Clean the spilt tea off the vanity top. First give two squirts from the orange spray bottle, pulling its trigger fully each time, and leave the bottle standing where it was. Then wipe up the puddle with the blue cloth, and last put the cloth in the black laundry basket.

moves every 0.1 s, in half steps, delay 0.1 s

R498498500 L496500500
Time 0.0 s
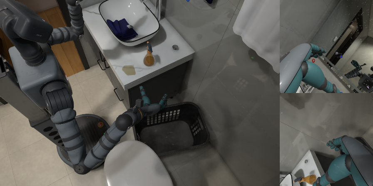C561 R512706363509527596592536481096t515488623i521606624m504606625r487607622l472604602e439723288 L463648491596510527522531408096t515512623i521394624m504394625r487393622l472396602e407716466

hold
Li501500500r500511501l500502501
Li502500500m501500500r500542494l502524507
Lm502500500r502564467l506554496
Li502500500r503552448l507562468
Lr502524454l504539454
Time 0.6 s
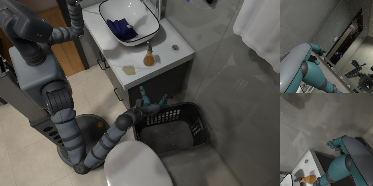C561 R512706363509527596591536481096t515488623i521606624m504606625r487607622l472604602e439723288 L463648491596510527522531408096t515512623i523395624m505394625r488435615l474421609e407716466

R496500500 Lr501504475l502512462
hold
Li500502501r500500496l501500495
R506494497 L505516495498500500500t500494501i500508501m500506500l500500498
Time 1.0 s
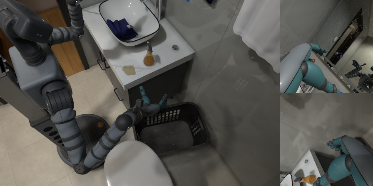C561 R512706362509527596591536481096t515488623i521606624m504606625r487607622l472604602e439723288 L463648491596510527522531408096t515512623i524395624m506394625r490460568l479461562e407716466

R521486491 L516540484496498501500t500490501m500510500
R536476484 L528568473496498503500t500492501m500505500l500500499
R549470480 L535590464493498505500t500495500i500502500m500505500e481558455
R553468478 L535602458491496505500t500495501i500503500e476560449
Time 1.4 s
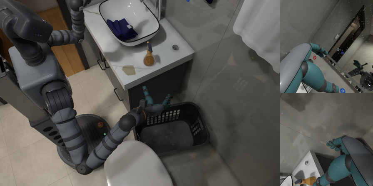C561 R517704361509527596591536481096t515488623i521606624m504606625r487607622l472604602e443720288 L467657488595512527523529407086t515504624i524403625m506402625r490460566l478461560e406722461

R553468478 L534604456491496505500t500490501i500505501m500505500r500500498l501500498e475556444
R553466478 L531604458491498505500t500501500i500501500m500501500r500500501l501500500e473552442
R555466479 L531606460489496507500i500499500r500500501e472542450
R555466479 L533606462489496507500l500500501e471526472
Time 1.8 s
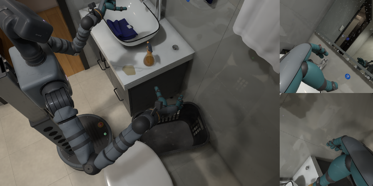C561 R530697356509527596591536482096t515488623i521606624m504606625r487607622l472604602e452711287 L475680479594517529524524406076t515497625i524406626m506405625r490460565l479461559e401735449

R553466480 L535606462489496507500e476518481
R553466480 L535606464489496507500e485512488
R553466478 L534606466487496508500e497504494
R553466476 L534606470487496508500e505502493
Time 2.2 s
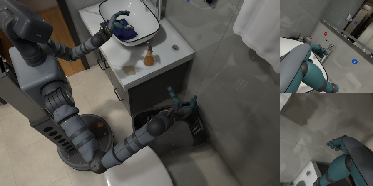C561 R543690352509527596592536482096t515488623i521606624m504606625r487607622l472604602e460700287 L484703470592524530527518405083t515502624i524405626m506404625r490460566l479461560e395739444

R553466476 L536606470485496508500e513496496
R553466478 L535608474483494510500e520498486
R553464480 L535608480480492512500e526502469
R544468485 L528594485482494512500e524502467
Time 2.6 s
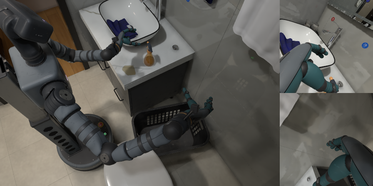C561 R556683346509527596591536482096t515488623i521606624m504606625r487607622l472604602e470695294 L492728464589534531530509405083t515502624i524405626m506404625r490460566l479461560e397739442

R534474488 L521570495485496510500e521498474
R517482492 L510542499489496507500e516496486
L502516500
R496498501
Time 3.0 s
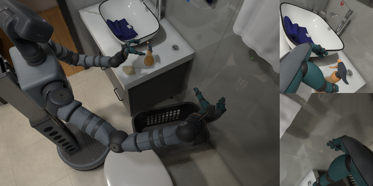C561 R564678343509527596592536482096t515488623i521606624m504606625r487607622l472604602e477689303 L498745462585543531534501406083t515502624i524405626m506404625r490460566l479461560e401740436

hold
hold
hold
L496498501
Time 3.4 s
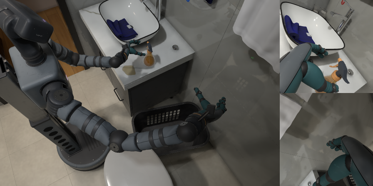C561 R564678344509527596591536481096t515488623i521606624m504606625r487607622l472604602e477689303 L498745461585543531534500406083t515502624i524405626m506404625r490460566l479461560e402740436

R492496501 L494496503
R492496503
hold
hold
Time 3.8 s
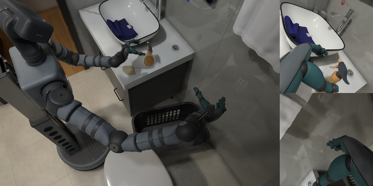C561 R564677344509527596592536481096t515488623i521606624m504606625r487607622l472604602e477690302 L497745462585543531534500406083t515502624i524405626m506404625r490460566l479461560e401740436

L514514504t500498500i500501500m500502500
L529526510t500496501
L533528510t500488501i500505500m500506500r500500498l500500498
L529524510498500502500t500498500i500499500m500501500r500500499l500500499
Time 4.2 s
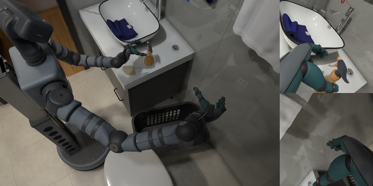C561 R564677344509527596591536481096t515488623i521606624m504606625r487607622l472604602e477690302 L501748463585543531534500406080t515501625i524405626m506406625r490460566l479461560e404739436

L525518509t500492500i500503500m500504500r500500498l500500499
L521512509t500506499i500499500m501498500r500500501l500500501
L519512508
L517510508
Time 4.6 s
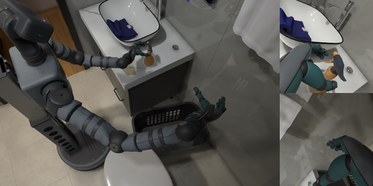C561 R564677344509527596591536481096t515488623i521606624m504606625r487607622l472604602e477690302 L507752465584544530534500406071t515494625i524408626m506409625r490460565l478461559e409736434

hold
L500500500
hold
L498498502
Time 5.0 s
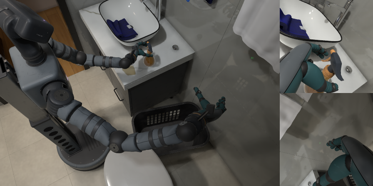C561 R564677344509527596591536481096t515488623i521606624m504606625r487607622l472604602e477690302 L510754466584544530534500406078t515500624i524407626m507407625r490460566l478461560e411735434

L498498502t500497500i500501500m500503500
Lt500495500i500503500m500505500
Lt500495500
Lt500495500i500503500m500505500
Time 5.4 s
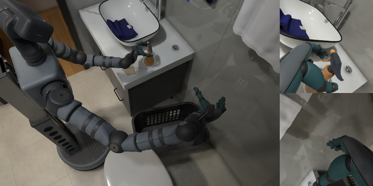C561 R564677344509527596591536481096t515488623i521606624m504606625r487607622l472604602e477690302 L510754466584544530534500406074t515498624i524408626m507409625r490460566l478461560e412735434

Lt500495500i500503500m500505500
Lt500495500i500503500m500505500
Lt500495500i500503500m499500500
Lt500496500i500503500
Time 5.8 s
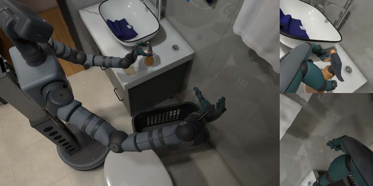C561 R564677344509527596591536481096t515488623i521606624m504606625r487607622l472604602e477690302 L510754466584544530534500406064t515492624i524412626m507414625r490460566l478461560e411735434

Lt500496500i500503500m500498500
Lt500496500i500504500m500499500
Lt500496500i500504500
Lt500496500i500504500
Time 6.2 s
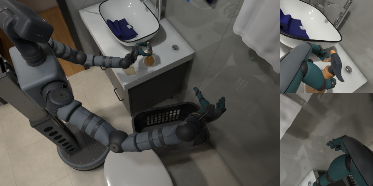C561 R564677344509527596591536481096t515488623i521606624m504606625r487607622l472604602e477690302 L510754466584544530534500406058t515487624i524415626m506413625r490460566l478461560e411735434

Lt500501500i500504500
Li500504500
Li500505500
Li500505500
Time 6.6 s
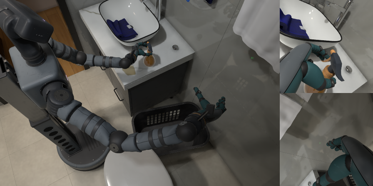C561 R564677344509527596591536481096t515488623i521606624m504606625r487607622l472604602e477690302 L510754466584544530534500406056t515487624i524420626m506412625r490460566l478461560e411735434

Li500506500
Li500506500
Lt500492499i500505499m500504499
Lt502473495i499512497m500513498r500499498l501500498
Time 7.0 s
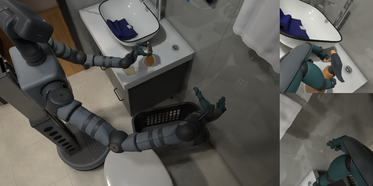C561 R564677344509527596591536481096t515488623i521606624m504606625r487607622l472604602e477690302 L510754466584544530534500406054t515488624i524426626m506412625r490460566l478461560e411735434

Lt504457487i498519494m500521495r500500497
Lt504455485i497523493m499520496l501499497
Lt504459484i497530490m499518495r500500497
Li496531490m499518496r500500497l501500497
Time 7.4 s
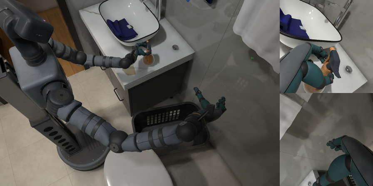C561 R564677344509527596591536481096t515488623i521606624m504606625r487607622l472604602e477690302 L510754466584545530534500406035t515475623i524427625m506423623r490460563l479461558e411735434

Ll500500498
Lt506461483r500500497l500500498
Lt506460483i499529490m500515495l500500498
Lt504468489i500523494m500511497
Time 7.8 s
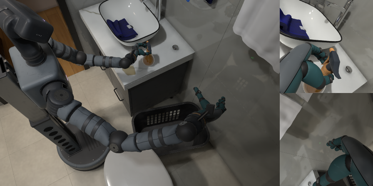C561 R564677344509527596591536481096t515488623i521606624m504606625r487607622l472604602e477690302 L510754466584544530534500406034t514477624i521429625m505426624r490460560l479460555e411735434

Lt501489498i500508499m500504499r500500501l501500500
Lt499500500i499500500m500499500l500500501
Lt499501500i499499500m500499500
Lt500500499i499499499m500500499l500500501
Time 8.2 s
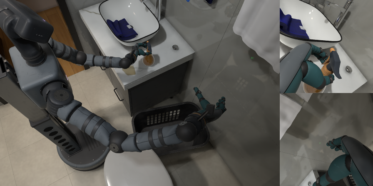C561 R564677344509527596591536481096t515488623i521606624m504606625r487607622l472604602e477690302 L510754466584544530534500406039t514480624i522427626m506423625r490460560l479460554e411735434

Lt500498499i499499499m499502499
Lt500501499i499496499m499499499r500500501l500500501
Lt501508500i501490500m499493500r500500502l500500502
Lt502511500i502486499m500489500l501501503
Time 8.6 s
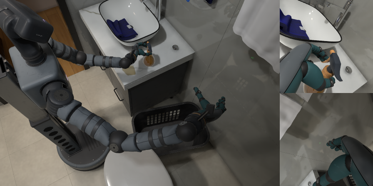C561 R564677344509527596591536481096t515488623i521606624m504606625r487607622l472604602e477690302 L510753466584544531534500406049t514485624i521423625m506418625r490460561l478460555e412735434

Li502492500m500490501r500500502
Lt501503500i502498500m500492500r500500502l501501502
Lm500501500r500500502l500500502
Lt500498500m500505500r500500502
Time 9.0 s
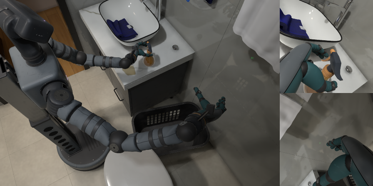C561 R564677344509527596591536481096t515488623i521606624m504606625r487607622l472604602e477690302 L510754466584545530534500406071t515495624i523412625m506406625r490460563l479461558e412735434

Lm500507500r500500502
Lm500505500
Lm500504500
hold
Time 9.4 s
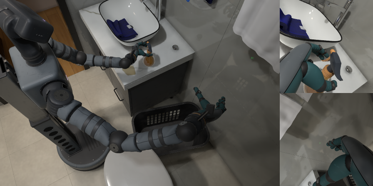C561 R564677344509527596591536481096t515488623i521606624m504606625r487607622l472604602e477690302 L510754466584545530534500406066t515493624i524413625m506411625r490460566l479461559e411735434

Lm500503500
Lt500496500i500503500m500501500
Lt500494500i500505500m500499500
Lt500494500i500505500m500499500
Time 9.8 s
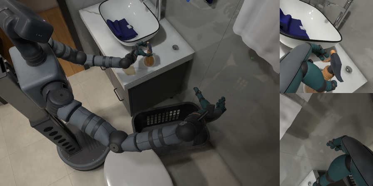C561 R564677344509527596591536481096t515488623i521606624m504606625r487607622l472604602e477690302 L510754466584544530534500406064t515492624i524414625m506413625r490460566l479461559e411735434

Lt500495500i500505500
Lt500496500i500505500
Lt499496500i500505500
Lt499501500i500505500
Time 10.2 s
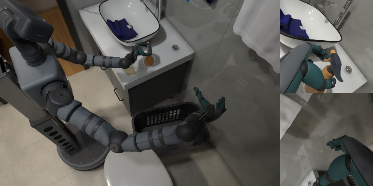C561 R564677344509527596591536481096t515488623i521606624m504606625r487607622l472604602e477690302 L510754466584544530534500406055t516486624i524421625m506412625r490460566l479461559e411735434

Li500505500
Lt500501500i500501500
Lt501482498i499507499m500508499r500500499l500500499
Lt503465492i498516496m500517497r500500497l500500497
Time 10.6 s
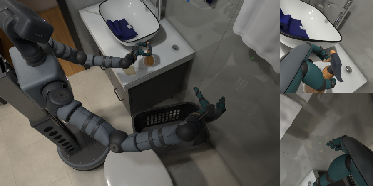C561 R564677344509527596591536481096t515488623i521606624m504606625r487607622l472604602e477690302 L510754466584544530534500406054t515487624i524425626m506412625r490460566l479461559e411735434

Lt504454484i498523494m500523495l501500497
Lt503460485i498525493m499518496r500500497
Lt504463484i497531490m499518495r500500497l501499497
Lm499519495
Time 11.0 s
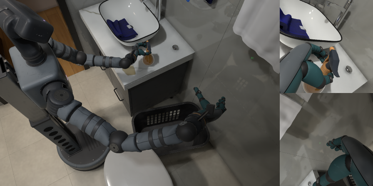C561 R564677344509527596591536481096t515488623i521606624m504606625r487607622l472604602e477690302 L510754466584545530534500406034t515473623i524426625m507422624r491460563l479461557e411735434

Lt505463484r500500497
Lt504468488i497525493m500513497r500500497l500500498
Lt503477493i498517496m500508498r500500498
Lt501492498i499506499m500503499r500500501l501500500
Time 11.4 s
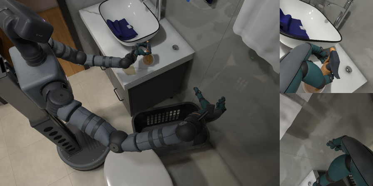C561 R564677344509527596591536481096t515488623i521606624m504606625r487607622l472604602e477690302 L510754466584544530534500406034t514475624i524428625m506425624r491460559l479460554e411735434

L498500504t500501500i500500499m499500500l500500501
Li500499500m499499500
Lt500498500i500499500m499500500l500500501
Lt500497499i500499500m500501499
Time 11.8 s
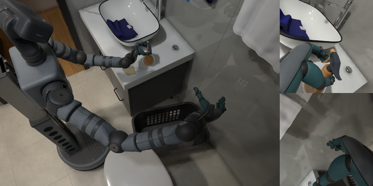C561 R564677344509527596591536481096t515488623i521606624m504606625r487607622l472604602e477690302 L510754466584544530534500406045t514482624i524425625m507419625r491460560l479460554e412735434

Lt500501499i500496499m500499499r500500501l500500501
Lt500509500i499490500m499492500r500500502l500500502
Lt501516499i499483499m499486500l500500503
Lt501518500i499485500m498481500r499500502
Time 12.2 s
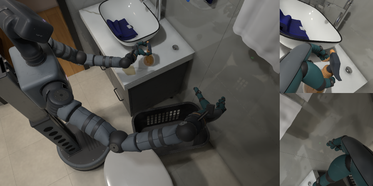C561 R564677344509527596591536481096t515488623i521606624m504606625r487607622l472604602e477690302 L510754466584544531534500406053t514485624i524420625m507414624r491460561l479460555e412735434

L496498500t501510500i500492500m499486500r499500502
Lm500498500l500500502
Li500501500m501506500r500500502
Lt500499500m501508500r500500502
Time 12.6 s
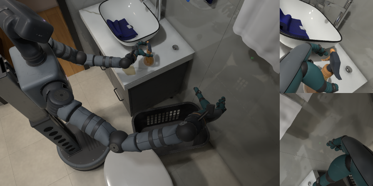C561 R564677344509527596591536481096t515488623i521606624m504606625r487607622l472604602e477690302 L510754466584545530534500406084t515501624i524406625m506397625r490460564l479460558e411735434

Lm500506500l500501501
L496498503
hold
L496500503
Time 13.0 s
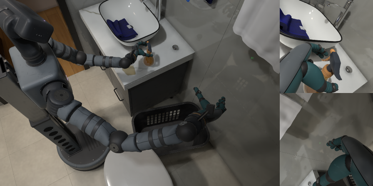C561 R564677344509527596591536481096t515488623i521606624m504606625r487607622l472604602e477690302 L510754466584544530534500406078t515500624i523407625m506406625r490460565l478461560e411735434

hold
L498498504
L498498504
hold
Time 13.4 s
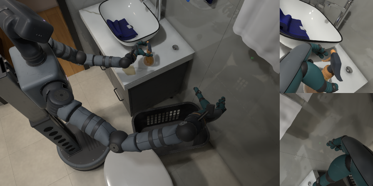C561 R564677344509527596591536481096t515488623i521606624m504606625r487607622l472604602e477690302 L509754467584545530534500406078t515500624i523407625m506406625r490460566l478461560e411735434

L496498503
hold
L494498501
L486488498500504500500
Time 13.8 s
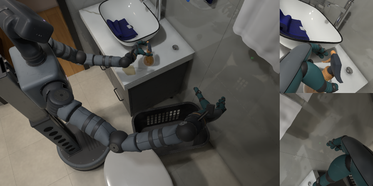C561 R564677344509527596591536481096t515488623i521606624m504606625r487607622l472604602e477690302 L509754467584545530534500406078t515500624i523407625m506406625r490460566l478461560e411735435

L474474495502506502500
L463462491501508506500
L456452495501512508500e466510530
L450442514502526518500e456500559
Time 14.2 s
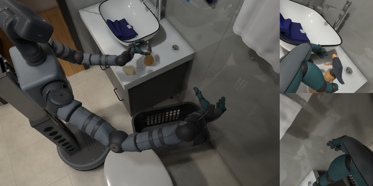C561 R564677344509527596591536481096t515488623i521606624m504606625r487607622l472604602e477690302 L505749466584546527530501405078t515500624i523407625m506406625r490460566l478461560e406737437

L447434534504540529500e449486584
L445434550506550533500e447466600
L448442562508554535500e446446606
L450464580507554537500e441430603
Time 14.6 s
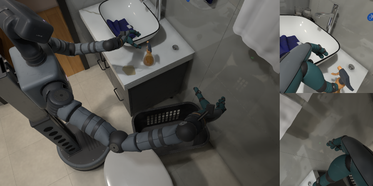C561 R564677344509527596591536481096t515488623i521606624m504606625r487607622l472604602e477690302 L493736471578562506503507400078t515500624i523407625m506406625r490460566l478461560e394734454

L450486597507554537500
L448496606505554537500
L448500608504552535500
L453514605504542529500
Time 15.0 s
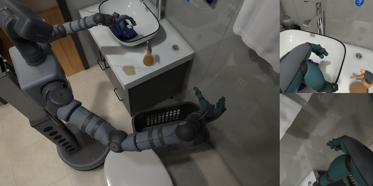C561 R564677344509527596591536481096t515488623i521606624m504606625r487607622l472604602e477690302 L482732491555582482461506408078t515500624i523407625m506406625r490460566l478461560e380718474

L457530601505534523500
L462544598504528519500
L466546595502524514500
L472540577502518512500
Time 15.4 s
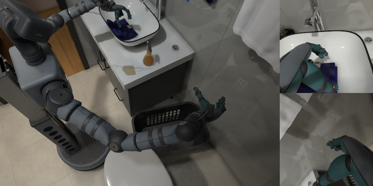C561 R564677344509527596591536481096t515488623i521606624m504606625r487607622l472604602e477690302 L471738513533590472437499422078t515500624i523407625m506406625r490460566l478461560e380708480

L479530554503512510500
L487516527503506506500
L493506507
hold
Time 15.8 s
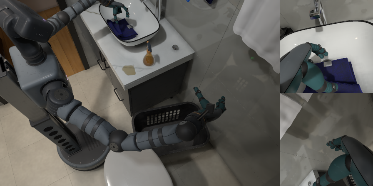C561 R564677344509527596591536481096t515488623i521606624m504606625r487607622l472604602e477690302 L467745526523592470430494429078t515500624i523407625m506406625r490460566l478461560e387705480

hold
hold
hold
L496500498
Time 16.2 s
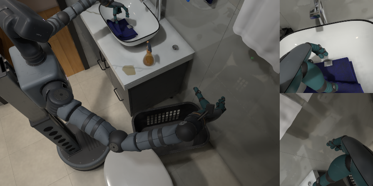C561 R564677344509527596591536481096t515488623i521606624m504606625r487607622l472604602e477690302 L466745526523593470430495429078t515500624i523407625m506406625r490460566l478461560e387705480

L497500496
hold
hold
hold
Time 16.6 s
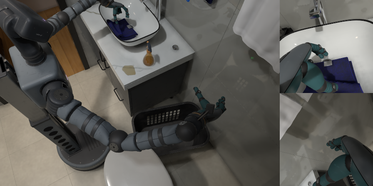C561 R564677344509527596591536481096t515488623i521606624m504606625r487607622l472604602e477690302 L466745526523593470430495429078t515500624i523407625m506406625r490460566l478461560e387705480

L507528493t500494500i500506500m500506500
L518556486m500511500
L520566484t500494500i500506500m500506500
L516560486500500498500t500494500i500506500m500505500
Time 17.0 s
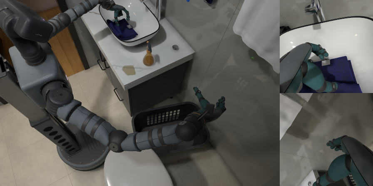C561 R564677344509527596592536481096t515488623i521606624m504606625r487607622l472604602e477690302 L469751524523593470430495429069t515496624i523411625m506411625r490460566l478461560e389707478

L507552491i500503500l501500500
L501544494t500484499i500508500m500508499r500499498l501499498
L498534498t500497500i500502500m500501500r500499501l501500500
L498528498t500501500i501500500r500500501
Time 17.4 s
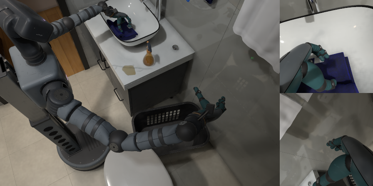C561 R564677344509527596591536481096t515488623i521606624m504606625r487607622l472604602e477690302 L471763523524593470430495429056t515488624i523417625m506417625r490460565l479461559e393711475

L498522500i500498500
L498520498t499504500
L496512498t499503500
Lt499503500
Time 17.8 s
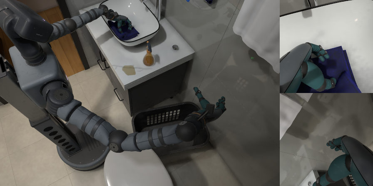C561 R564677344509527596591536481096t515488623i521606624m504606625r487607622l472604602e477690302 L472769523524592470430495429055t516487624i524418625m506417625r490460566l479461560e396712474

hold
Lt498504501m500500501
Lt498498501i500503500m500502501
Lt499495500i500505500m500505500
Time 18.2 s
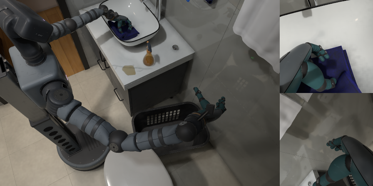C561 R564677344509527596591536481096t515488623i521606624m504606625r487607622l472604602e477690302 L472769523524592470430495429055t516488624i523418625m506417625r490460566l479461560e397712474

Lm500505500
L495504495t498496500i500505500m500505500
Lt498497500i500505500m500505500
Lt498497500m500505500
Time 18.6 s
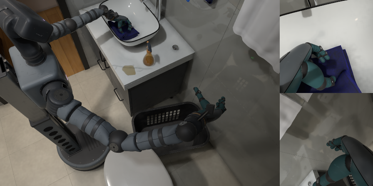C561 R564677344509527596591536481096t515488623i521606624m504606625r487607622l472604602e477690302 L472769523524592470430495429046t517483624i523423625m506422625r490460566l479461560e396712474

Lt499496500i500505500m500505500
Li500505500m500505500
Lt499497500m500506500
Lt499496500i500504500m500506500
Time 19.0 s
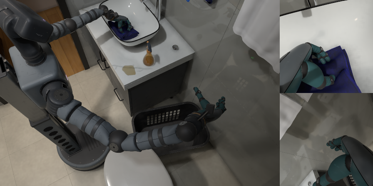C561 R564677344509527596591536481096t515488623i521606624m504606625r487607622l472604602e477690302 L472769522524592470430495429036t516479624i523429625m506427626r490460566l479461560e396712474

L494504499i500504500m500506500
Lt498496500i500504500m500506499
L496502498t498496500i500505500m500506499
Lt498496500i500505500m500506499
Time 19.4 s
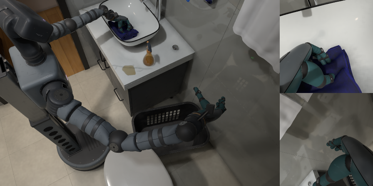C561 R564677344509527596591536481096t515488623i521606624m504606625r487607622l472604602e477690302 L472769523524592470430495429028t517476624i523434625m506432626r490460566l479461560e396712474

L496504498t499495500i500505500m500506500
Lt499495500i500505500m500505500
Lt499494500i500505500m500506500
L495504495t499494500i500505500m500507499
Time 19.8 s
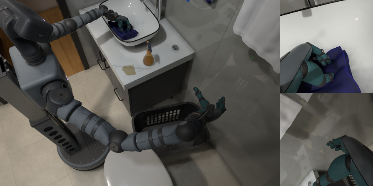C561 R564677344509527596591536481096t515488623i521606624m504606625r487607622l472604602e477690302 L472769523524593470430496429019t516472625i524439626m507437626r490460566l479461560e397712474

L495506495t499493499i500506500m500507499
Lt499492499i500506500m500508499
Lt499497499i500507499m499503499
Li500508499
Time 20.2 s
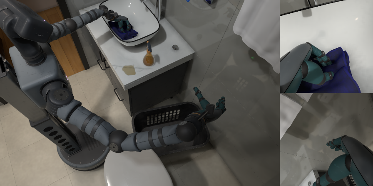C561 R564677344509527596591536481096t515488623i521606624m504606625r487607622l472604602e477690302 L472769523524592471430496429013t516470625i524444626m507440627r490460566l479461560e397712474

Li499508498
Lt500495499i499505499m500504499
Lt501478493i497510496m499511495r500500498l500500499
Lt504462483i495515492m499519490r500500497l500500497
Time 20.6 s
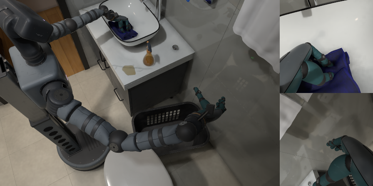C561 R564677344509527596591536481096t515488623i521606624m504606625r487607622l472604602e477690302 L472769523524592471430496429011t515472625i524449626m506441626r490460566l479461560e397712474

Lt506452474i493522488m498524486
L494506497m498522487r500500497
Lr500500497l501499497
Lt506456475i493524487
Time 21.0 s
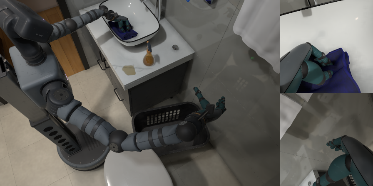C561 R564677344509527596591536481096t515488623i521606624m504606625r487607622l472604602e477690302 L472770523524592471430496429004t515466624i524448626m507445625r490460563l479461557e397712474

Lr500500497
L492500497t506456475i493525487m498522487r500499497l500500498
L491476493l500500498
L487448488r500499498l500500498
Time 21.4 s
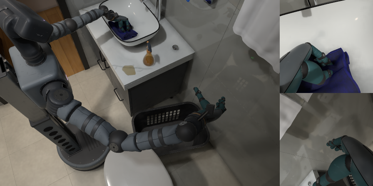C561 R564677344509527596591536481096t515488623i521606624m504606625r487607622l472604602e477690302 L472769523524592471430496429004t515465624i524448626m506445625r490460560l479460554e397712474

L483418488t506456475r500499498l500499498
L482398486
L482390482i492526487r499499499
L485392478500504498500m498522487r499499499l500499499
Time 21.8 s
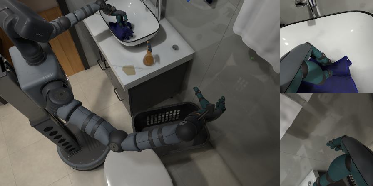C561 R564677344509527596592536481096t515488623i521606624m504606625r487607622l472604602e477690302 L469753520524593471430496429003t515465624i524448626m506446625r490459557l479459552e386710478

L489404462509512491500
L493418441516520484500t506455474r500498499
L495438423523530477500t506454474m498522486
L499452413528536471500
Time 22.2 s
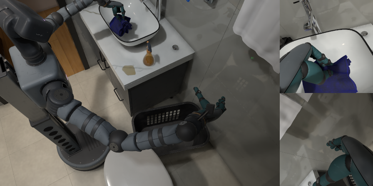C561 R564677344509527596591536481096t515488623i521606624m504606625r487607622l472604602e477690302 L467732512527593475424505435003t516466624i525448626m506446625r490458556l478458551e377706480

L499458409528536469500e444498497
L499460407528536469500
L498470405528538471500
L494486406528536473500
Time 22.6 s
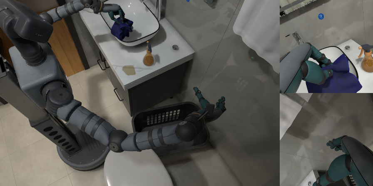C561 R564677344509527596592536481096t515488623i521606624m504606625r487607622l472604602e477690302 L468722493542590487415534461002t517465624i525448626m506447625r490457556l478458551e363706480

L485518409523528477500
L479548411519524480500
L475562412514520484500
L472566416514518486500
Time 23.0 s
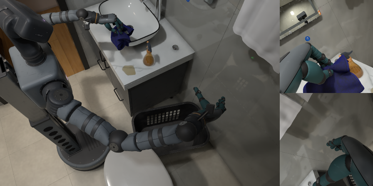C561 R564677344509527596591536481096t515488623i521606624m504606625r487607622l472604602e477690302 L467725473555583492416554489002t517465624i525448626m506448625r490457556l478458551e354708476

L476572420512518485500
L483580427512516487500
L497590443507510493500
L511598461502506496500
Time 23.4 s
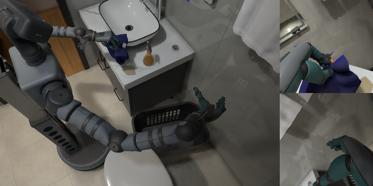C561 R564677344509527596591536481096t515488623i521606624m504606625r487607622l472604602e477690303 L463741456562578493422563505002t518465624i525447626m506448625r490457556l478458551e348718467

L520602472
L523598479
L518576486
L511554491502500500500
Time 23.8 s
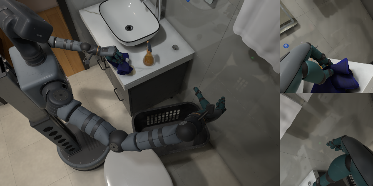C561 R564677344509527596591536481096t515488623i521606624m504606625r487607622l472604602e477690303 L467763448563577492423564507002t518465624i525447626m506448625r490457556l478458551e354728461

L505534495
L502522496
L500512500
L500504500
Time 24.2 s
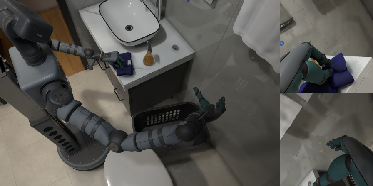C561 R564677344509527596592536481096t515488623i521606624m504606625r487607622l472604602e477690302 L469772447563577493423564508002t518465624i525447626m506448625r490457556l478458551e358731460

hold
hold
L500502502
L506504513
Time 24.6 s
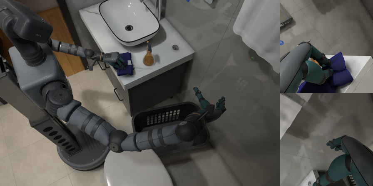C561 R564677344509527596591536481096t515488623i521606624m504606625r487607622l472604602e477690303 L470772447563577493423564508002t518465624i525447626m506448625r490457556l478458551e358731459

L515504524
L531504530i491527486
L543506529
L549506510
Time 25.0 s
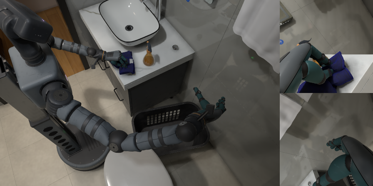C561 R564677344509527596591536481096t515488623i521606624m504606625r487607622l472604602e477690303 L474773451563577493423564508002t518465624i525447626m506448625r490457556l478458551e363729463

L546504486
R496498500 L533504462
L519506448
L497506441
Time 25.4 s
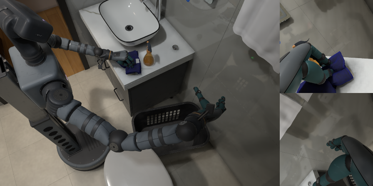C561 R564677344509527596591536481096t515488623i521606624m504606625r487607622l472604602e477690303 L483773449563577493423564508002t518465624i525447626m506448625r490457556l478458551e372732461

L479506443
L461506455
L449506473
L444504499
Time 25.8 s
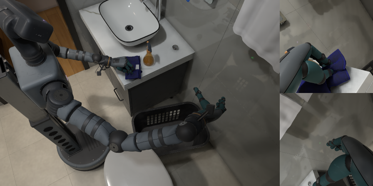C561 R564677344509527596591536481096t515488623i521606624m504606625r487607622l472604602e477690302 L481774438563577493423564508002t518465624i525447626m506448625r490457556l478458551e367739451

L449502524
L465504542
L481506552
L503508555
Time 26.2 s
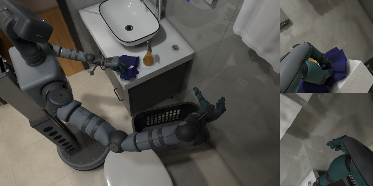C561 R564677344509527596592536481096t515488623i521606624m504606625r487607622l472604602e477690303 L471775441563577493423564508002t518465624i525447626m506448625r490457556l478458551e359735454

L520508551
L535506539
L546506522500500500500
L549504496
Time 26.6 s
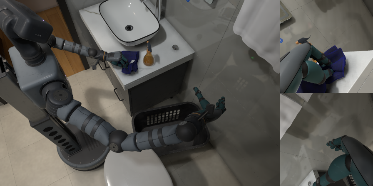C561 R564677344509527596591536481096t515488623i521606624m504606625r487607622l472604602e477690303 L475776452563577493423564508002t518465624i525447626m506448625r490457556l478458551e365729463

L544504473
L528506453
L511506441
L490506438
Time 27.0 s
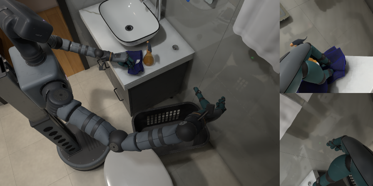C561 R564677344509527596591536481096t515488623i521606624m504606625r487607622l472604602e477690303 L484776448564577493424564508002t518464624i525447627m506448625r490457556l478458551e373733460

L473508444
L457508460
L444508479
L445508505
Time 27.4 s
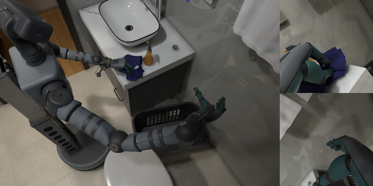C561 R564677343509527596591536481096t515488623i521606624m504606625r487607622l472604602e477690302 L480776438564577493424564508002t518464624i525447627m506448625r490457556l478458551e367739451

L452508528
L468510546
L485510555
L505508555
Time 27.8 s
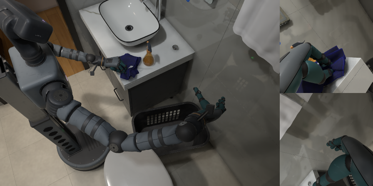C561 R564677344509527596592536481096t515488623i521606624m504606625r487607622l472604602e477690303 L471776442564576493424565508002t518464624i525447627m506448625r490457556l478458551e360734456

L522508549
L538508533
L549508514
L548508486
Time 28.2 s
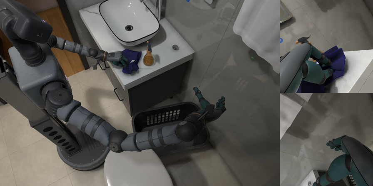C561 R564677344509527596591536481096t515488623i521606624m504606625r487607622l472604602e477690303 L475776452564576493424564508002t518464624i525447627m506448625r490457556l478458551e366729464

L539508463
L521508446
L504508438
L483508439
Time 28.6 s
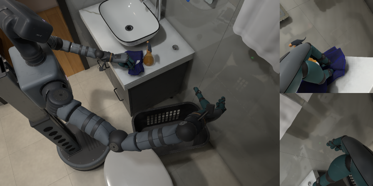C561 R564677344509527596591536481096t515488623i521606624m504606625r487607622l472604602e477690303 L484776447564577493424564508002t518464624i525447627m506448625r490457556l478458551e373734459

L464508447
L450510468
L443510489
L446510515
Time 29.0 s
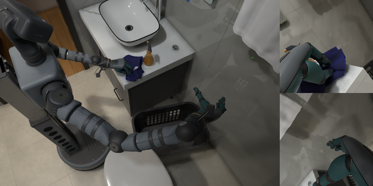C561 R564677343509527596591536481096t515488623i521606624m504606625r487607622l472604602e477690302 L479776437564576493424565508002t518464624i525447627m506448625r490457556l478458551e366739451

L455510535
L471510541
L485510536
L493510521
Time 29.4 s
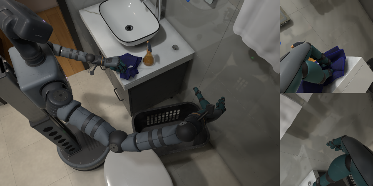C561 R564677344509527596592536481096t515488623i521606624m504606625r487607622l472604602e477690303 L470776443564576493424565508002t518464624i525447627m506448625r490457556l478458551e359734456

L495510509
hold
L496510501
hold
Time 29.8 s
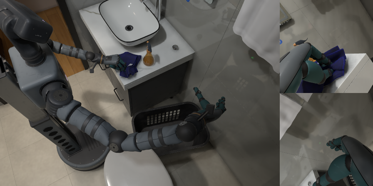C561 R564677344509527596591536481096t515488623i521606624m504606625r487607622l472604602e477690303 L470776445564576492424565508002t518464624i525447627m506448625r490457556l478458551e359732458

hold
Le499508490
hold
hold
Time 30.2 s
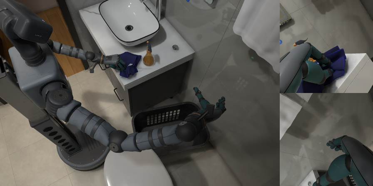C561 R564677344509527596591536481096t515488623i521606624m504606625r487607622l472604602e477690303 L470776445564576492424565508002t518464624i525447627m506448625r490457556l478458551e359733458

Le499508490
hold
hold
Le499508488
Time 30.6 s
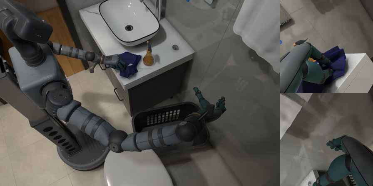C561 R564677344509527596591536481096t515488623i521606624m504606625r487607622l472604602e478690303 L470776445564576492424565508002t518464624i525447627m506448625r490457556l478458551e359734456

hold
hold
Le500508486
hold
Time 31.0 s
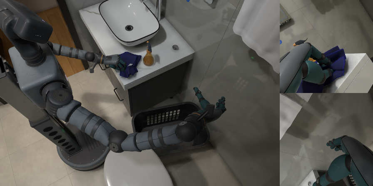C561 R564677344509527596591536481096t515488623i521606624m504606625r487607622l472604602e478690303 L470776445564576492424564508002t518464624i525447627m506448625r490457556l478458551e359734455

Le500510484
hold
L496506501e500508486
L499482496
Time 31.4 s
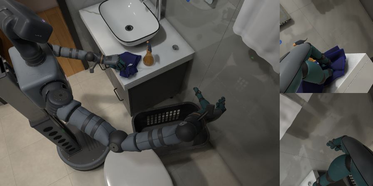C561 R564677344509527596591536481096t515488623i521606624m504606625r487607622l472604602e477690303 L470776445564577492424564508002t518464624i525447627m506448625r490457556l478458551e358736453

L503452490500498502500
L509422479498496502500
L512410471498494504500
L521414458495492507500
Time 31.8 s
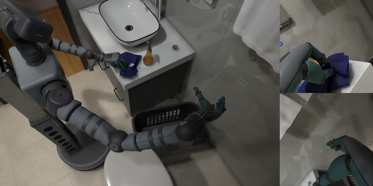C561 R564677344509527596591536481096t515488623i521606624m504606625r487607622l472604602e477690303 L471767443563577493423563506002t518464624i525447627m506448625r490457556l478458551e360728464

L536424438495490511500
L548444421492488515500
L558470410492486517500
L564498409492484519500e622540443
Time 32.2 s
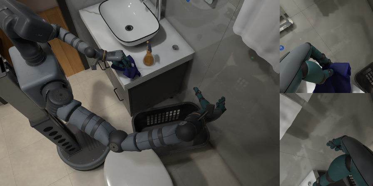C561 R564677344509527596591536481096t515488623i521606624m504606625r487607622l472604602e477690302 L479751431557582494418557497002t517464624i525447626m506448625r490457556l478458551e377720472

L567522414490484519500e616538424
L568540420490484517500e598534411
L564554425492484517500e583528403
L559568435492484515500e566520405
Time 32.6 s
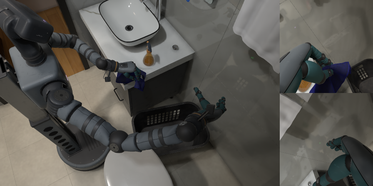C561 R564677344509527596591536481096t515488623i521606624m504606625r487607622l472604602e477690302 L494755411545589494411543484002t517465624i525448626m506448625r490457556l478458551e401729457

L551584446493486511500e550516409
L544592455493488509500e539510412
L539592459493490509500e544494421
L533586464495490509500e553478430
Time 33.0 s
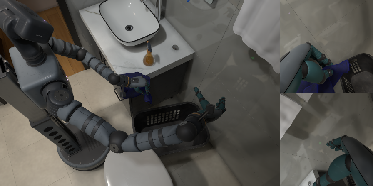C561 R564677344509527596591536481096t515488623i521606624m504606625r487607622l472604602e477690302 L507773398536593493410533472002t516465624i525448626m506448625r490457556l478458551e413732438

L527568475495492507500e550472438
L518546486495494505500e534474450
L505520495e518486472
Le507496491
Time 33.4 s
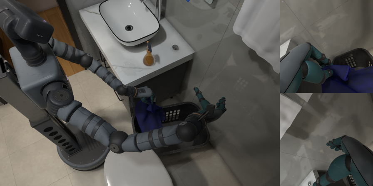C561 R564677344509527596591536481096t515488623i521606624m504606625r487607622l472604602e477690302 L513788392530595492410526466002t516465624i525448626m506448625r490457556l478458551e423727425

hold
hold
L498498502
hold
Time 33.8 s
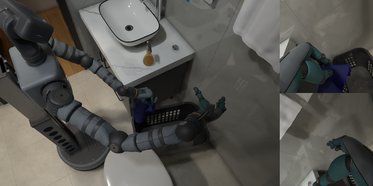C561 R564677344509527596591536481096t515488623i521606624m504606625r487607622l472604602e477690302 L513789392531595492410526466002t516465624i525448626m506448625r490457556l478458551e423727424

hold
hold
hold
hold
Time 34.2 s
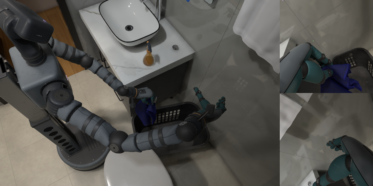C561 R564677344509527596591536481096t515488623i521606624m504606625r487607622l472604602e477690302 L513789392530595492410526466002t516465624i525448626m506448625r490457556l478458551e423727424

hold
hold
hold
hold
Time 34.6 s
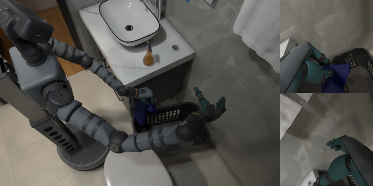C561 R564677344509527596591536481096t515488623i521606624m504606625r487607622l472604602e477690302 L513789392531595492410526466002t516465624i525448626m506448625r490457556l478458551e423727424

hold
hold
hold
hold
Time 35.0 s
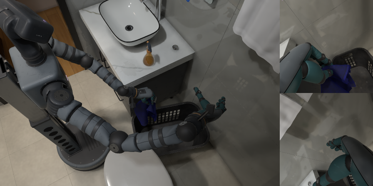C561 R564677344509527596591536481096t515488623i521606624m504606625r487607622l472604602e477690302 L513789392530595492410526466002t516465624i525448626m506448625r490457556l478458551e423727424

hold
hold
hold
hold
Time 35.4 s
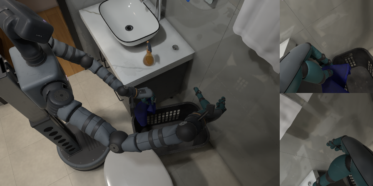C561 R564677344509527596591536481096t515488623i521606624m504606625r487607622l472604602e477690302 L513789392530595492410526466002t516465624i525448626m506448625r490457556l478458551e423727424

hold
hold
hold
hold
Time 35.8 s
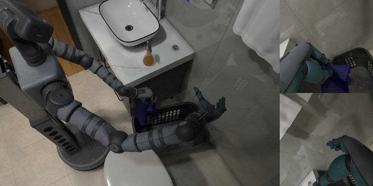C561 R564677344509527596591536481096t515488623i521606624m504606625r487607622l472604602e477690302 L513789392530595492410526466002t516465624i525448626m506448625r490457556l478458551e423727424

hold
hold
hold
hold
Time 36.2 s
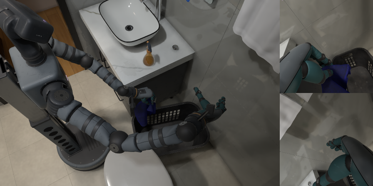C561 R564677344509527596591536481096t515488623i521606624m504606625r487607622l472604602e477690302 L513789392530595492410526466002t516465624i525448626m506448625r490457556l478458551e423727424

hold
hold
hold
hold
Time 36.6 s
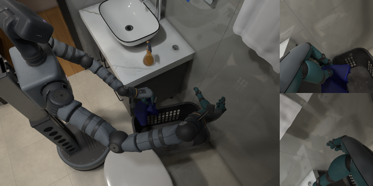C561 R564677344509527596591536481096t515488623i521606624m504606625r487607622l472604602e477690302 L513789392530595492410526466002t516465624i525448626m506448625r490457556l478458551e423727424

hold
hold
hold
hold
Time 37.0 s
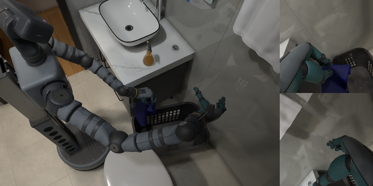C561 R564677344509527596591536481096t515488623i521606624m504606625r487607622l472604602e477690302 L513789392530595492410526466002t516465624i525448626m506448625r490457556l478458551e423727424

hold
hold
hold
hold
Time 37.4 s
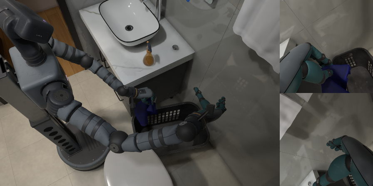C561 R564677344509527596591536481096t515488623i521606624m504606625r487607622l472604602e477690302 L513789392530595492410526466002t516465624i525448626m506448625r490457556l478458551e423727424

hold
hold
hold
hold
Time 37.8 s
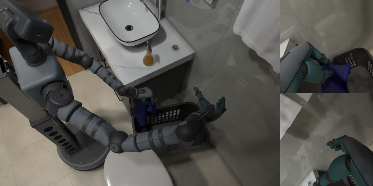C561 R564677344509527596591536481096t515488623i521606624m504606625r487607622l472604602e477690302 L513789392530595492410526466002t516465624i525448626m506448625r490457556l478458551e423727424

hold
hold
hold
hold
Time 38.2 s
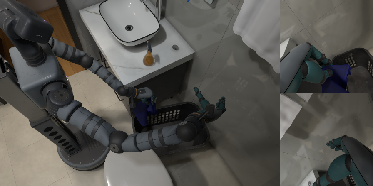C561 R564677344509527596591536481096t515488623i521606624m504606625r487607622l472604602e477690302 L513789392530595492410526466002t516465624i525448626m506448625r490457556l478458551e423727424

hold
hold
hold
hold
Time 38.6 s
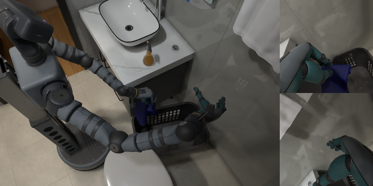C561 R564677344509527596591536481096t515488623i521606624m504606625r487607622l472604602e477690302 L513789392530595492410526466002t516465624i525448626m506448625r490457556l478458551e423727424

hold
hold
hold
hold
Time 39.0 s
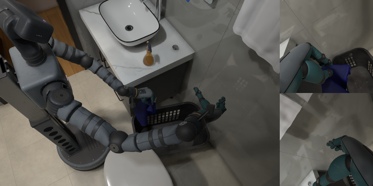C561 R564677344509527596591536481096t515488623i521606624m504606625r487607622l472604602e477690302 L513789392530595492410526466002t516465624i525448626m506448625r490457556l478458551e423727424

hold
hold
R496500501 L496500500
R496510501e503512506 L496508500e503508492
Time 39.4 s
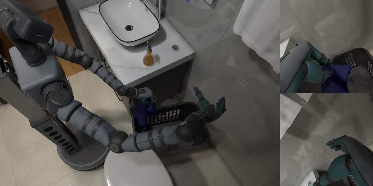C561 R564677344509527596591536481096t515488623i521606624m504606625r487607622l472604602e477690302 L513789392530595492410526466002t516465624i525448626m506448625r490457556l478458551e423727424

R496524501e503526506 L496522501e503524494
R496536501e503536504 L498536502e503534492
R496544501e500542502 L498546502e503538488
R494546499e500544502 L498544500e503538488
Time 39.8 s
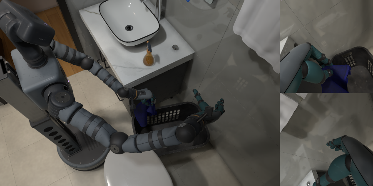C561 R564683344509527596591536481096t515488623i521606624m504606625r487607622l472604602e477695303 L513794392530595492410526466002t516465624i525448626m506448625r490457556l478458551e423732424

R494540499e502540502 L498538500e503536492
R496536501e503538504 L498536500e505536495
R496536501e503538506 L496536501e504538497
R496538501e503540504 L496536501e502538496
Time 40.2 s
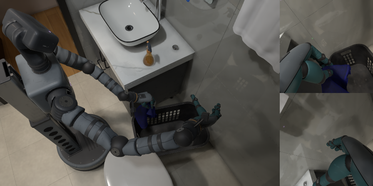C561 R564692344509527596591536481096t515488623i521606624m504606625r487607622l472604602e477704302 L513804392530595492410526466002t516465624i525448626m506448625r490457556l478458551e423740423

R496538501e503538504 L498536502e503538494
R496538501e503540504 L498536500e503538494
R496538501e501540504 L496538500e503538494
R494538501e501540504 L496538500e503536494
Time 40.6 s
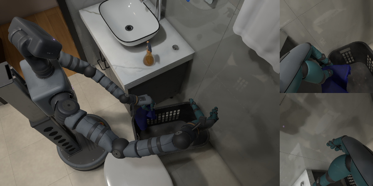C561 R564701344509527596591536481096t515488623i521606624m504606625r487607622l472604602e477713302 L513813392530595492410526466002t516465624i525448626m506448625r490457556l478458551e423749423

R494536501e503538504 L498536502e503536494
R496528501e505532507 L498526502e504536500
R496514501e507522507 L498514500e503526504
L498502502
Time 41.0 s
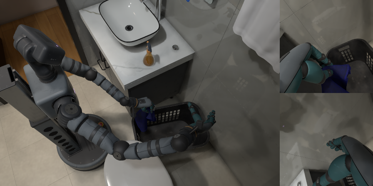C561 R564709344509527596591536481096t515488623i521606624m504606625r487607622l472604602e477721302 L513821392530595492410526466002t516465624i525448626m506448625r490457556l478458551e423758423

R496498501
hold
hold
hold
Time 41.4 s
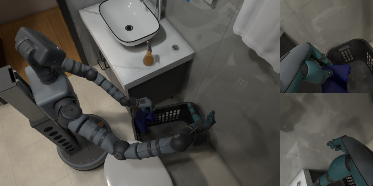C561 R564710344509527596592536481096t515488623i521606624m504606625r487607622l472604602e477722303 L513821392531595492410526466002t516465624i525448626m506448625r490457556l478458551e423759424

hold
hold
hold
hold
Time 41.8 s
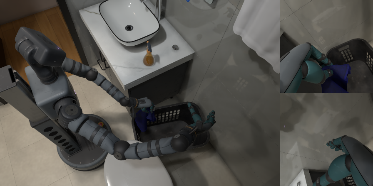C561 R564710344509527596591536481096t515488623i521606624m504606625r487607622l472604602e477722303 L513821392531595492410526466002t516465624i525448626m506448625r490457556l478458551e423759424

hold
hold
hold
hold
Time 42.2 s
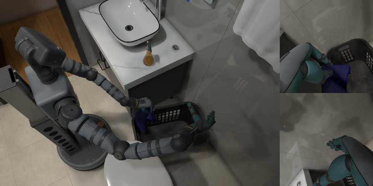C561 R564710344509527596591536481096t515488623i521606624m504606625r487607622l472604602e477722303 L513821392530595492410526466002t516465624i525448626m506448625r490457556l478458551e423759424

hold
R496502501 L498502500
R496508501e501508504 L498508500e503508494
R496516500e503516504 L496514500e502518496
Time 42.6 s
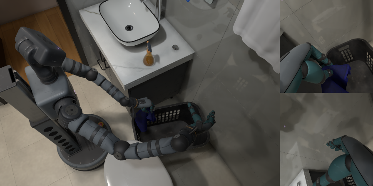C561 R564710344509527596591536481096t515488623i521606624m504606625r487607622l472604602e477722303 L513821392530595492410526466002t516465624i525448626m506448625r490457556l478458551e423759424

R496522500e503524504 L498522502e502524498
R496528501e503530504 L498528502e502528496
R496536501e501536504 L498534502e503534494
R496542501e502540502 L498540500e503536492
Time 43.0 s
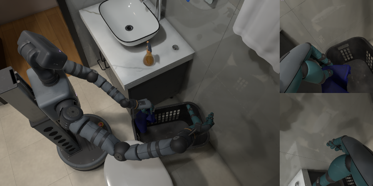C561 R564715344509527596591536481096t515488623i521606624m504606625r487607622l472604602e477728303 L513827392530595492410526466002t516465624i525448626m506448625r490457556l478458551e423765424

R496548501e500544502 L496548500e501540488
R496544501e500544502 L498544500e501538490
R496540501e502540502 L498540502e503538492
R496538501e501538504 L498536500e503536494
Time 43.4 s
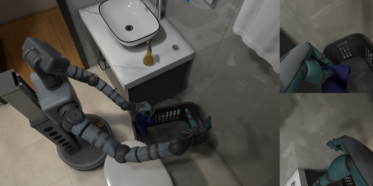C561 R564726344509527596591536481096t515488623i521606624m504606625r487607622l472604602e477737302 L513837392530595492410526466002t516465624i525448626m506448625r490457556l478458551e423774423

R496536501e503538504 L498534500e502536496
R496536501e503538504 L498534500e502538496
R496538501e503538504 L498536502e502538496
R496536501e503538504 L498536502e502538496
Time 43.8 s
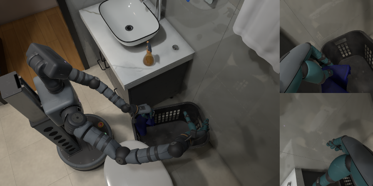C561 R564734344509527596592536481096t515488623i521606624m504606625r487607622l472604602e477746302 L513845392530595492410526466002t516465624i525448626m506448625r490457556l478458551e423782423

R496538501e501540504 L498538502e502538496
R496538501e503540504 L498538502e502538496
R498540500e502540502 L498540500e503538494
R498538500e502540502 L498538500e502538496
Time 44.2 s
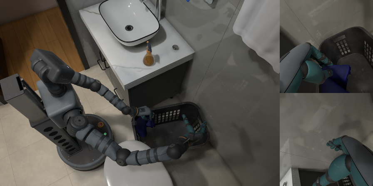C561 R564743344509527596591536481096t515488623i521606624m504606625r487607622l472604602e477755302 L513854392530595492410526466002t516465624i525448626m506448625r490457556l478458551e423791423

R496536500e503540504 L498536500e502540498
R496538501e501542504 L498538502e502540496
R496540501e502540502 L498538502e500540496
R496538501e502540502 L496538500e502538496
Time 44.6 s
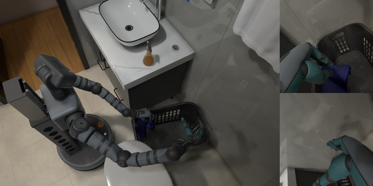C561 R564752344509527596591536481096t515488623i521606624m504606625r487607622l472604602e477764302 L513863392530595492410526466002t516465624i525448626m506448625r490457556l478458551e423800423

R496536501e503540504 L496536500e502538496
R498536502e503538504 L498536502e502538496
R498540502e502540502 L498540502e503538494
R496540500e502540502 L498538500e503538494
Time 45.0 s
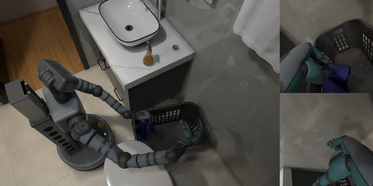C561 R564761344509527596591536481096t515488623i521606624m504606625r487607622l472604602e477772302 L513872392530595492410526466002t516465624i525448626m506448625r490457556l478458551e423809423

R496536500e502538502 L498534500e502538496
R496534500e503536504 L498534500e502536496
R498536502e502538502 L498538502e503536494
R498538502e502538502 L500536500e503536494
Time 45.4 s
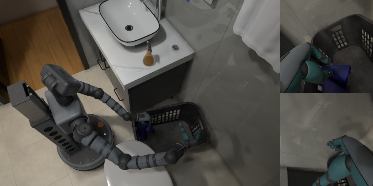C561 R564769344509527596591536481096t515488623i521606624m504606625r487607622l472604602e477781302 L513881392530595492410526466002t516465624i525448626m506448625r490457556l478458551e423817423

R498538502e502540502 L498536500e502538496
R496536500e501540504 L498536500e502538498
R496538501e502540502 L498538502e502540496
R498538502e502540502 L498536502e502538496
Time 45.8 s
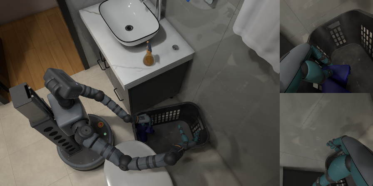C561 R564778344509527596591536481096t515488623i521606624m504606625r487607622l472604602e477790302 L513889392530595492410526466002t516465624i525448626m506448625r490457556l478458551e423826423

R498536500e501538504 L498536500e502536496
R496534500e503538504 L500534500e502538496
R496538501e502540502 L498538500e500540496
R498538502e502538502 L498538502e500538496
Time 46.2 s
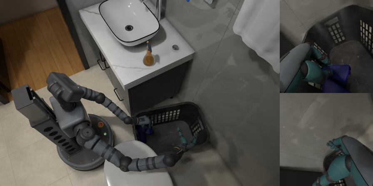C561 R564787344509527596591536481096t515488623i521606624m504606625r487607622l472604602e477798302 L513898392530595492410526466002t516465624i525448626m506448625r490457556l478458551e424835423

R498536502e502536502 L498536502e502536498
R498530502e503534504 L498530500e502536500
R498524500e505532507 L498524500e501536504
R496516500e505524505 L500516500e502526502
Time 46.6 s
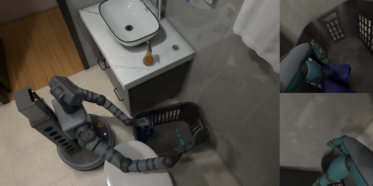C561 R564795344509527596591536481096t515488623i521606624m504606625r487607622l472604602e477806302 L513906392530595492410526466002t516465624i525448626m506448625r490457556l478458551e423843423

R496508501 L500510502e502512498
Le502502496
R498500500
L498500500
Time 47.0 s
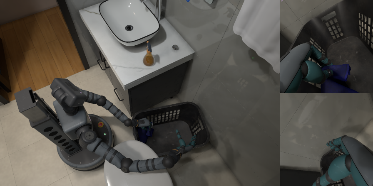C561 R563797344509527596592536481096t515488623i521606624m504606625r487607622l472604602e478810303 L513908392531595492410526466002t516465624i525448626m506448625r490457556l478458551e424847424

hold
hold
hold
hold
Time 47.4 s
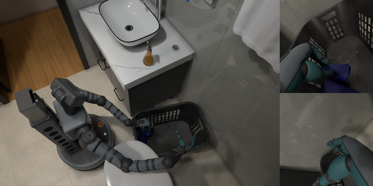C561 R564797344509527596591536481096t515488623i521606624m504606625r487607622l472604602e478810303 L513909392530595492410526466002t516465624i525448626m506448625r490457556l478458551e424847424

hold
hold
L498496500t505457476i492524488m498519488
Lt502476490i497507496m500503496r500502502l500500502
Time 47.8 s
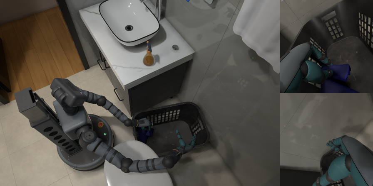C561 R564797344509527596591536481096t515488623i521606624m504606625r487607622l472604602e478810303 L513909392530595492410526466002t516465624i525448626m506448625r490457556l478458551e424847424

L500494502t499511501i502479502m500478502r500502504l501501503
L500494502t499532500i500467500m500464501r500502509l500501506
L498492502t499537499i499467498m499466500r500501508l500501504
L500490500500500498500i498475497m500477499r500501505
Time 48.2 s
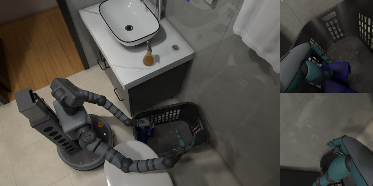C561 R564797344509527596591536481096t515488623i521606624m504606625r487607622l472604602e478810303 L513908392530595492410526466027t515473625i526432628m506430626r490459560l478459554e424847424

L506476497501500494500t500509499i498489498m500492499r500500502l500500502
L511458493501500490500t501500500i499497500r500500501
L517440492500500484500m500501500r500500501
L523428491500500480500t500499500l501500501e513486510
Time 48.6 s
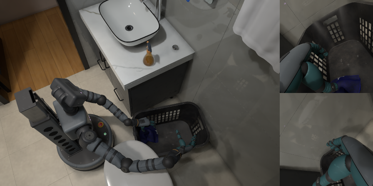C561 R564797344509527596591536481096t515488623i521606624m504606625r487607622l472604602e478810303 L515902391534594492411530466075t515499624i523408625m506408625r490459565l478460557e424846426

L526424489500500480500e523474511
L526424489500500480500t499500500e523472507
L526424489500500480500l500501501e518478502
L524426487500500482500e514482498
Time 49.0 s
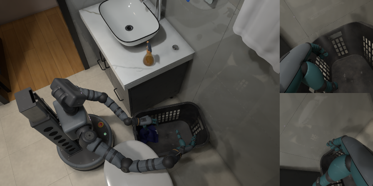C561 R564797344509527596591536481096t515488623i521606624m504606625r487607622l472604602e478810303 L521886389548588493416543466073t516497624i523409626m506409625r490460566l479460558e427842428

L519440490500500484500e511486495
L513456494499500488500
L506478497
L500492498
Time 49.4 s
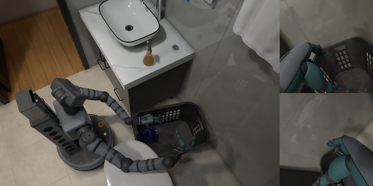C561 R564797344509527596591536481096t515488623i521606624m504606625r487607622l472604602e478810303 L526873387558581493422553466073t515497624i523409626m506409625r490460566l478461559e430839428

hold
hold
hold
hold
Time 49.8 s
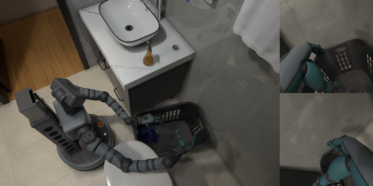C561 R564797344509527596591536481096t515488623i521606624m504606625r487607622l472604602e478810303 L526872386558581493422553466073t515497624i523409626m506409625r490460566l478461559e430838428

L500498502
L500498504
L500498504500500498500
hold
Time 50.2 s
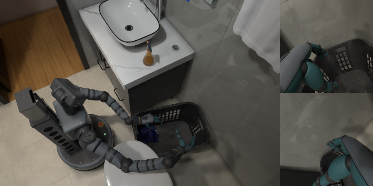C561 R564797344509527596591536481096t515488623i521606624m504606625r487607622l472604602e478810303 L526872387558581493422553466073t515497624i523409626m506409625r490460566l478461559e430838428

hold
hold
hold
hold
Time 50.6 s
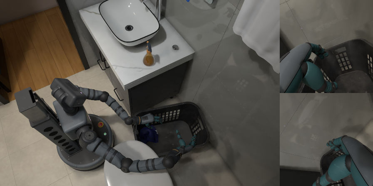C561 R564797344509527596591536481096t515488623i521606624m504606625r487607622l472604602e478810303 L526872387559581493422553466073t515497624i523409626m506409625r490460566l478461559e430838428

hold
hold
hold
hold
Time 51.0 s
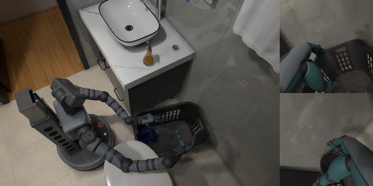C561 R564797344509527596591536481096t515488623i521606624m504606625r487607622l472604602e478810303 L526872387559581493422553466073t515497624i523409626m506409625r490460566l478461559e430838428

hold
hold
hold
hold
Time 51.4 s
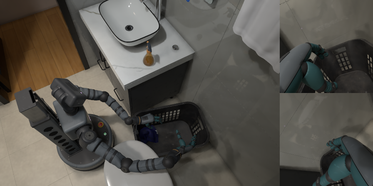C561 R564797344509527596591536481096t515488623i521606624m504606625r487607622l472604602e478810303 L526872387559581493422553466073t515497624i523409626m506409625r490460566l478461559e430838428

hold
hold
hold
hold
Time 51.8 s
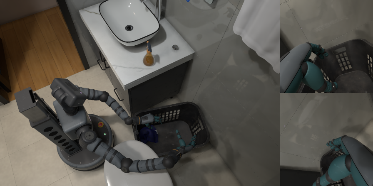C561 R564797344509527596591536481096t515488623i521606624m504606625r487607622l472604602e478810303 L526872387559581493422553466073t515497624i523409626m506409625r490460566l478461559e430838428

done
